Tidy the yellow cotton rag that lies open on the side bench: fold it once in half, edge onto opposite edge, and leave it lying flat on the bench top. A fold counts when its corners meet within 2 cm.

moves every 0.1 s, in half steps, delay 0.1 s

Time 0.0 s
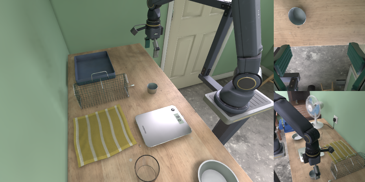C544 R518591418500600500467500595096e571509372

hold
R497500484
R492502460500498500500
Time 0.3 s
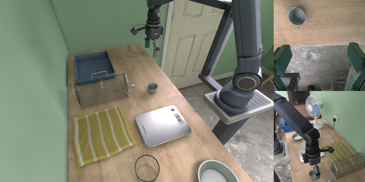C544 R518591417500600500467500595096e571508371

R487502436
R485502417500498500500
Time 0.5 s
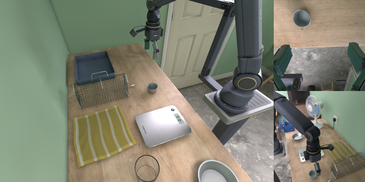C544 R517592408500600500467500594096e573507369

R484504407500496500500
R484504403
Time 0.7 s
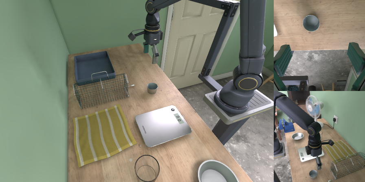C544 R515592400500600500465500594096e575506365

R482502405500498500500
R482502405498496500500
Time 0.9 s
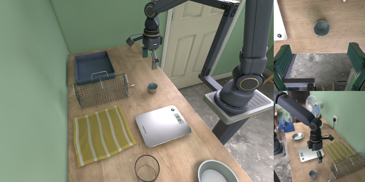C544 R513592389500600501465499594096e576505361

R482504405
R482504405498498500500
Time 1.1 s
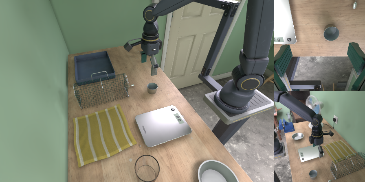C544 R511593376500600500463500593096e577505359

R482504405500496500500
R482502405
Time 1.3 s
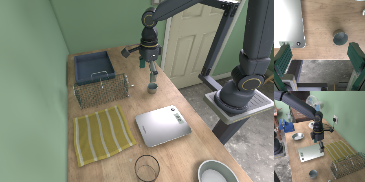C544 R510593368500600501462499593096e577504356

R485502415498498500500
R489502430498498500500
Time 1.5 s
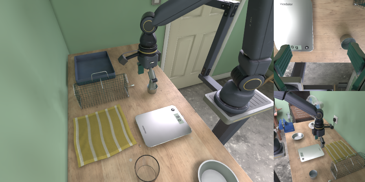C544 R508593358500600501462499592096e576505354

R492502456
R495502482
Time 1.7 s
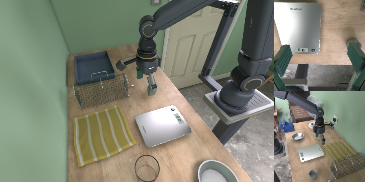C544 R507594353500600500461500592096e575505353

hold
hold
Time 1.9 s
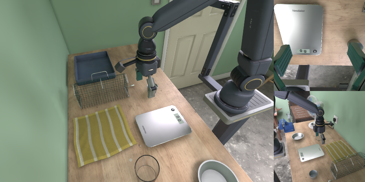C544 R507594352500600500461500592096e575505353

R498502498500500500460
R481512479500500500460
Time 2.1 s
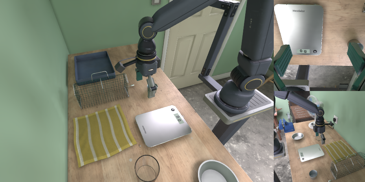C544 R507594352500600500461500592096e575505353

R462522457500500500460
R448532440
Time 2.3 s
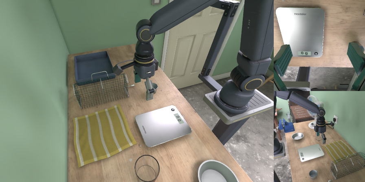C544 R503596348500600500461500592091e570507352

R439538430500500500460
R437542426498500500460
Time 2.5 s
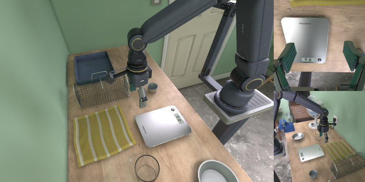C544 R497600340501600501461500592075e562510349

R437544426498500502460
R437548428500500502460
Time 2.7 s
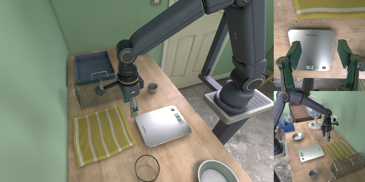C544 R490605332501600500461500592057e555515346

R439552430500500502463
R443556430
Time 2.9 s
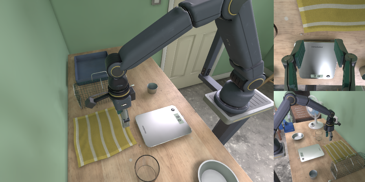C544 R483611324501600501461500592048e548522342

R445560432
R451566436498502502500
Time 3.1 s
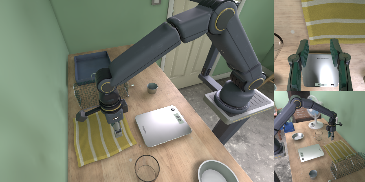C544 R477618316501600501461500592031e541529337

R460572442
R474566459
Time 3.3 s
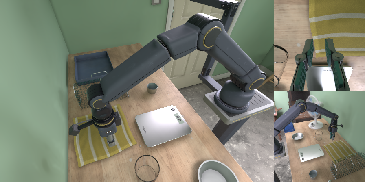C544 R473625310501600500462500592020e536537333

R489552476
R496528490
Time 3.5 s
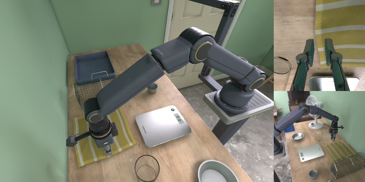C544 R472631307500600500462500592020e534541331

hold
hold
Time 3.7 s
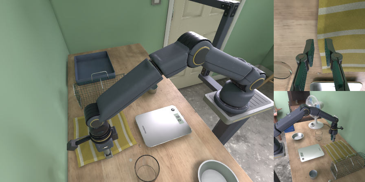C544 R472633307500600500462500592020e534542331

R500500500
R500504500
R500518502
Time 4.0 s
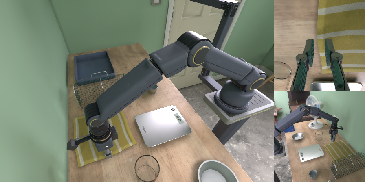C544 R472633307500600500462500593020e534542331

R500532502
R502532502
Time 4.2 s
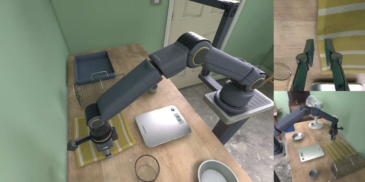C544 R472636307500600500462500593020e533544331

R502524502
R500516500
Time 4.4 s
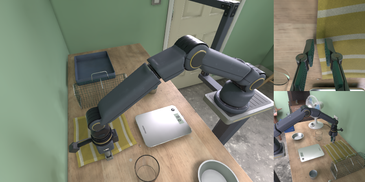C544 R472639307500600500462500592020e532545330

R498510500
R500508500
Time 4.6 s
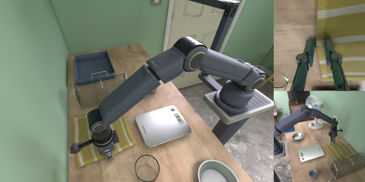C544 R472640307500600500462500593020e532545330

hold
hold
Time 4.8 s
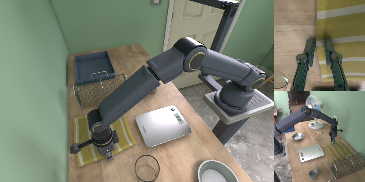C544 R472640307499600500462500593020e532545330

R500508500500500498494
R500510502500500498489
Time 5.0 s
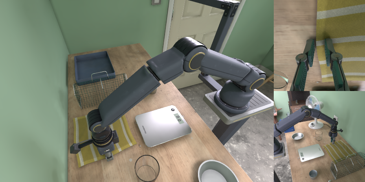C544 R472640307500600500462500593020e532546330

hold
R500508502500500500490
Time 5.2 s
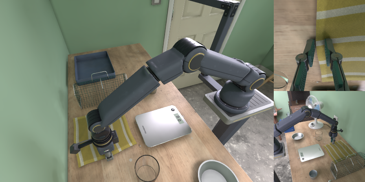C544 R471640307500600500462500593019e532546330

R500508502
R500508500498500500492
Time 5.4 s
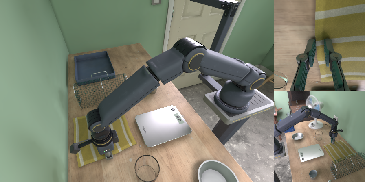C544 R471640308500600501462499593012e532546330

R500508500498500500495
R500506500500500500495
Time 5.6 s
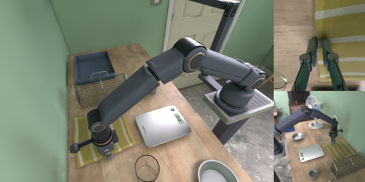C544 R471640308500600500462500593010e532545331

R500506500500500498495
R500506502
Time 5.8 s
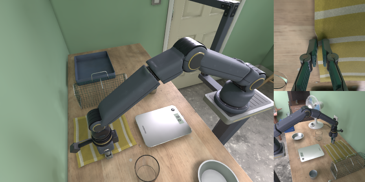C544 R471639307500600500462500593004e532546330

R502504502
R502502504500500500500
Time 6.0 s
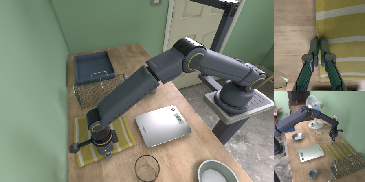C544 R471639307500600500462500593004e532546331

R498486510
R495470518
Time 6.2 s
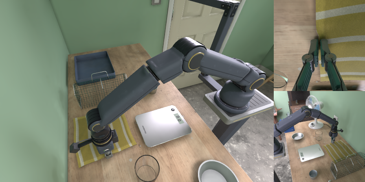C544 R471638308500600500462500593003e532545331

R487466531
R482470543
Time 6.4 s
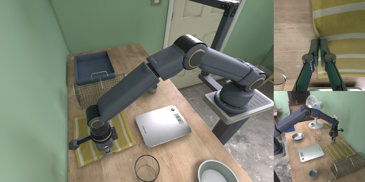C544 R470635310500600500462500593003e533543333

R478480557
R473486567502500500500
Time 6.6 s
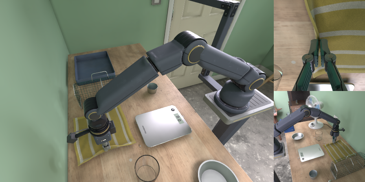C544 R468632316500600500462500593003e532542336

R469492577504500502500
R469496581506500504500
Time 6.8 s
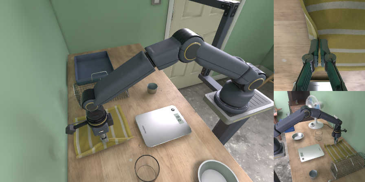C544 R464631326500600501462499593003e531543340

R471500577506500502500
R473500567504500502500
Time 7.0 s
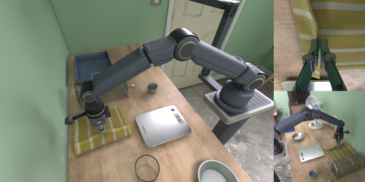C544 R461631332499600503462497593003e529545344

R484500541
R495500514
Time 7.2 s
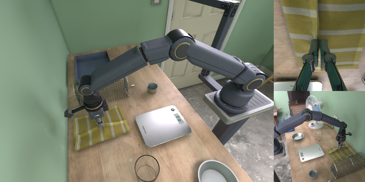C544 R459631339498600504462496593003e528546346

R500500500502500500500
hold
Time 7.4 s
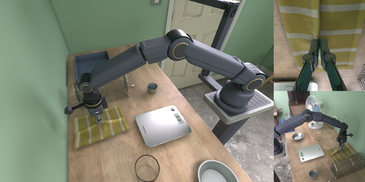C544 R458631340498600504462496593003e528546346

hold
R500500500
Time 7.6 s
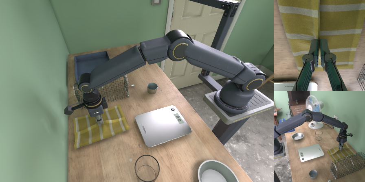C544 R458631340498600505462495592003e528546346

hold
R494500512
R482502543
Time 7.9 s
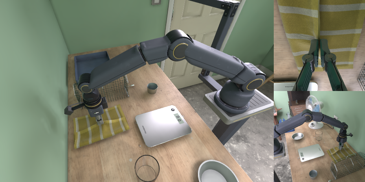C544 R458631341498600505462495592003e528547346

R471504569502500502500
R469510577504500502500
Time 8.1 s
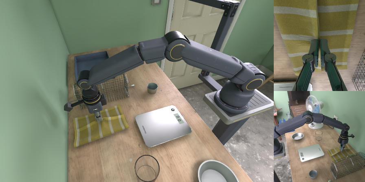C544 R455631348498600505462494592003e526550350

R471514575506500502500
R475520563
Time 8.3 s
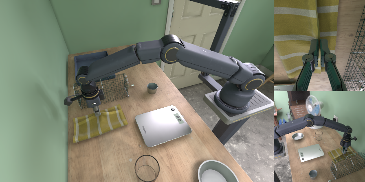C544 R451633356497600507462492592003e525555353

R482522547504500502500
R487522531
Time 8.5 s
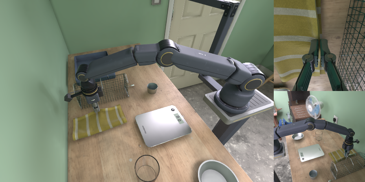C544 R449635362497600508462491592003e523559355

R493516520502500502500
R496508510
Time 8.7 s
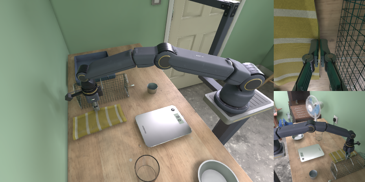C544 R448637364497600509462490592003e523562356

hold
hold
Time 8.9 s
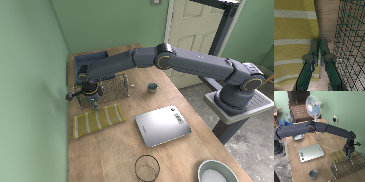C544 R448637364496600509462490592003e523562356

R500500498500500500513
hold
hold
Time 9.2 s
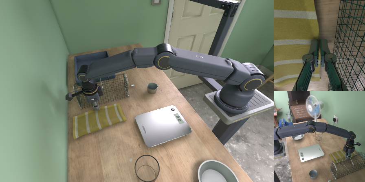C544 R448637364496600509462490592006e523562356

hold
hold
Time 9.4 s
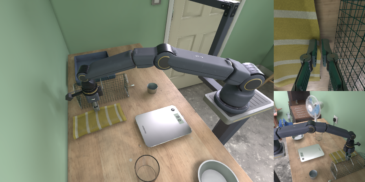C544 R448637364496600509462490592016e522562356

hold
hold
R500486498
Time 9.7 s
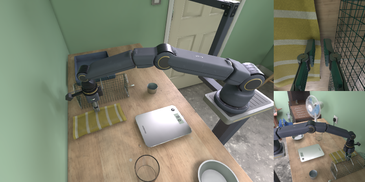C544 R448637364496600509462490592016e522562356

R502466496
R506446490
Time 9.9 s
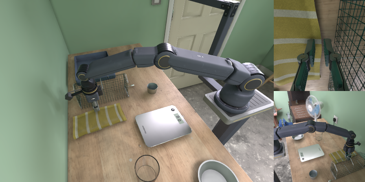C544 R448634364496600509462490592016e523560356

R511434486498500500540
R523426483496500498540
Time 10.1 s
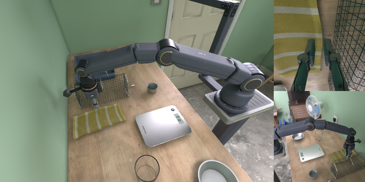C544 R449627362496600509462491592016e525554355

R535420485496500496540
R548422488496500496540
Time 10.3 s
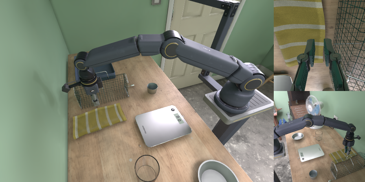C544 R453618360497600507462492592022e528546355

R558428494494500498540
R568438499494500498540
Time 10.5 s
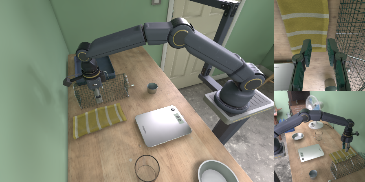C544 R459610360497600505462494592038e534536356

R574446505496500496540
R580454509496500496540
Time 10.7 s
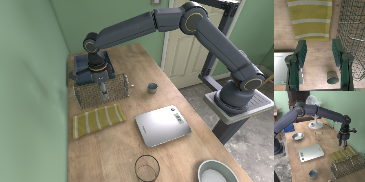C544 R468604360498600503462496592056e541527356

R582462511496500498540
R575472511496500498500
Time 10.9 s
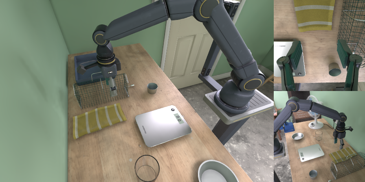C544 R477599361498600502462498593074e549520357

R560480510496500496500
R536490507
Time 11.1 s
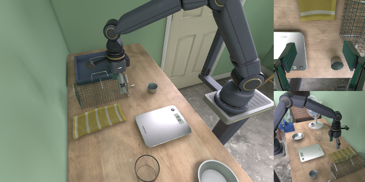C544 R484597362499600500462499593091e555515358

R514498503
R502500502
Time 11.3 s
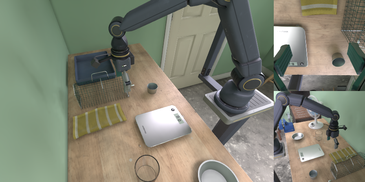C544 R485597363500600500462500593096e556514358

hold
hold
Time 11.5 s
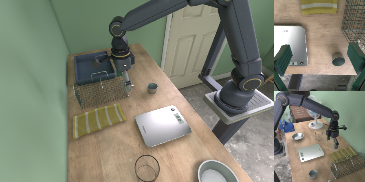C544 R485596363500600500462500593096e556515358

hold
hold
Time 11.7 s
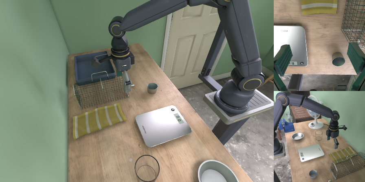C544 R485596363500600500462500593096e556515358

hold
hold
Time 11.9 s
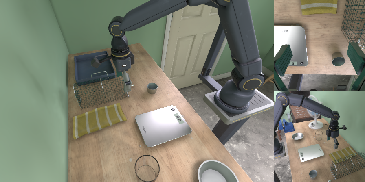C544 R485596363500600500462500593096e556515358

hold
hold
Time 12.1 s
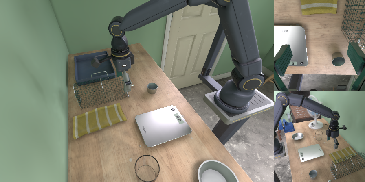C544 R485596363500600500462500593096e556515358

hold
hold
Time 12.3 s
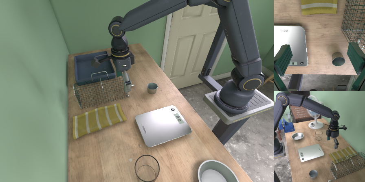C544 R485596363500600500462500593096e556515358

done
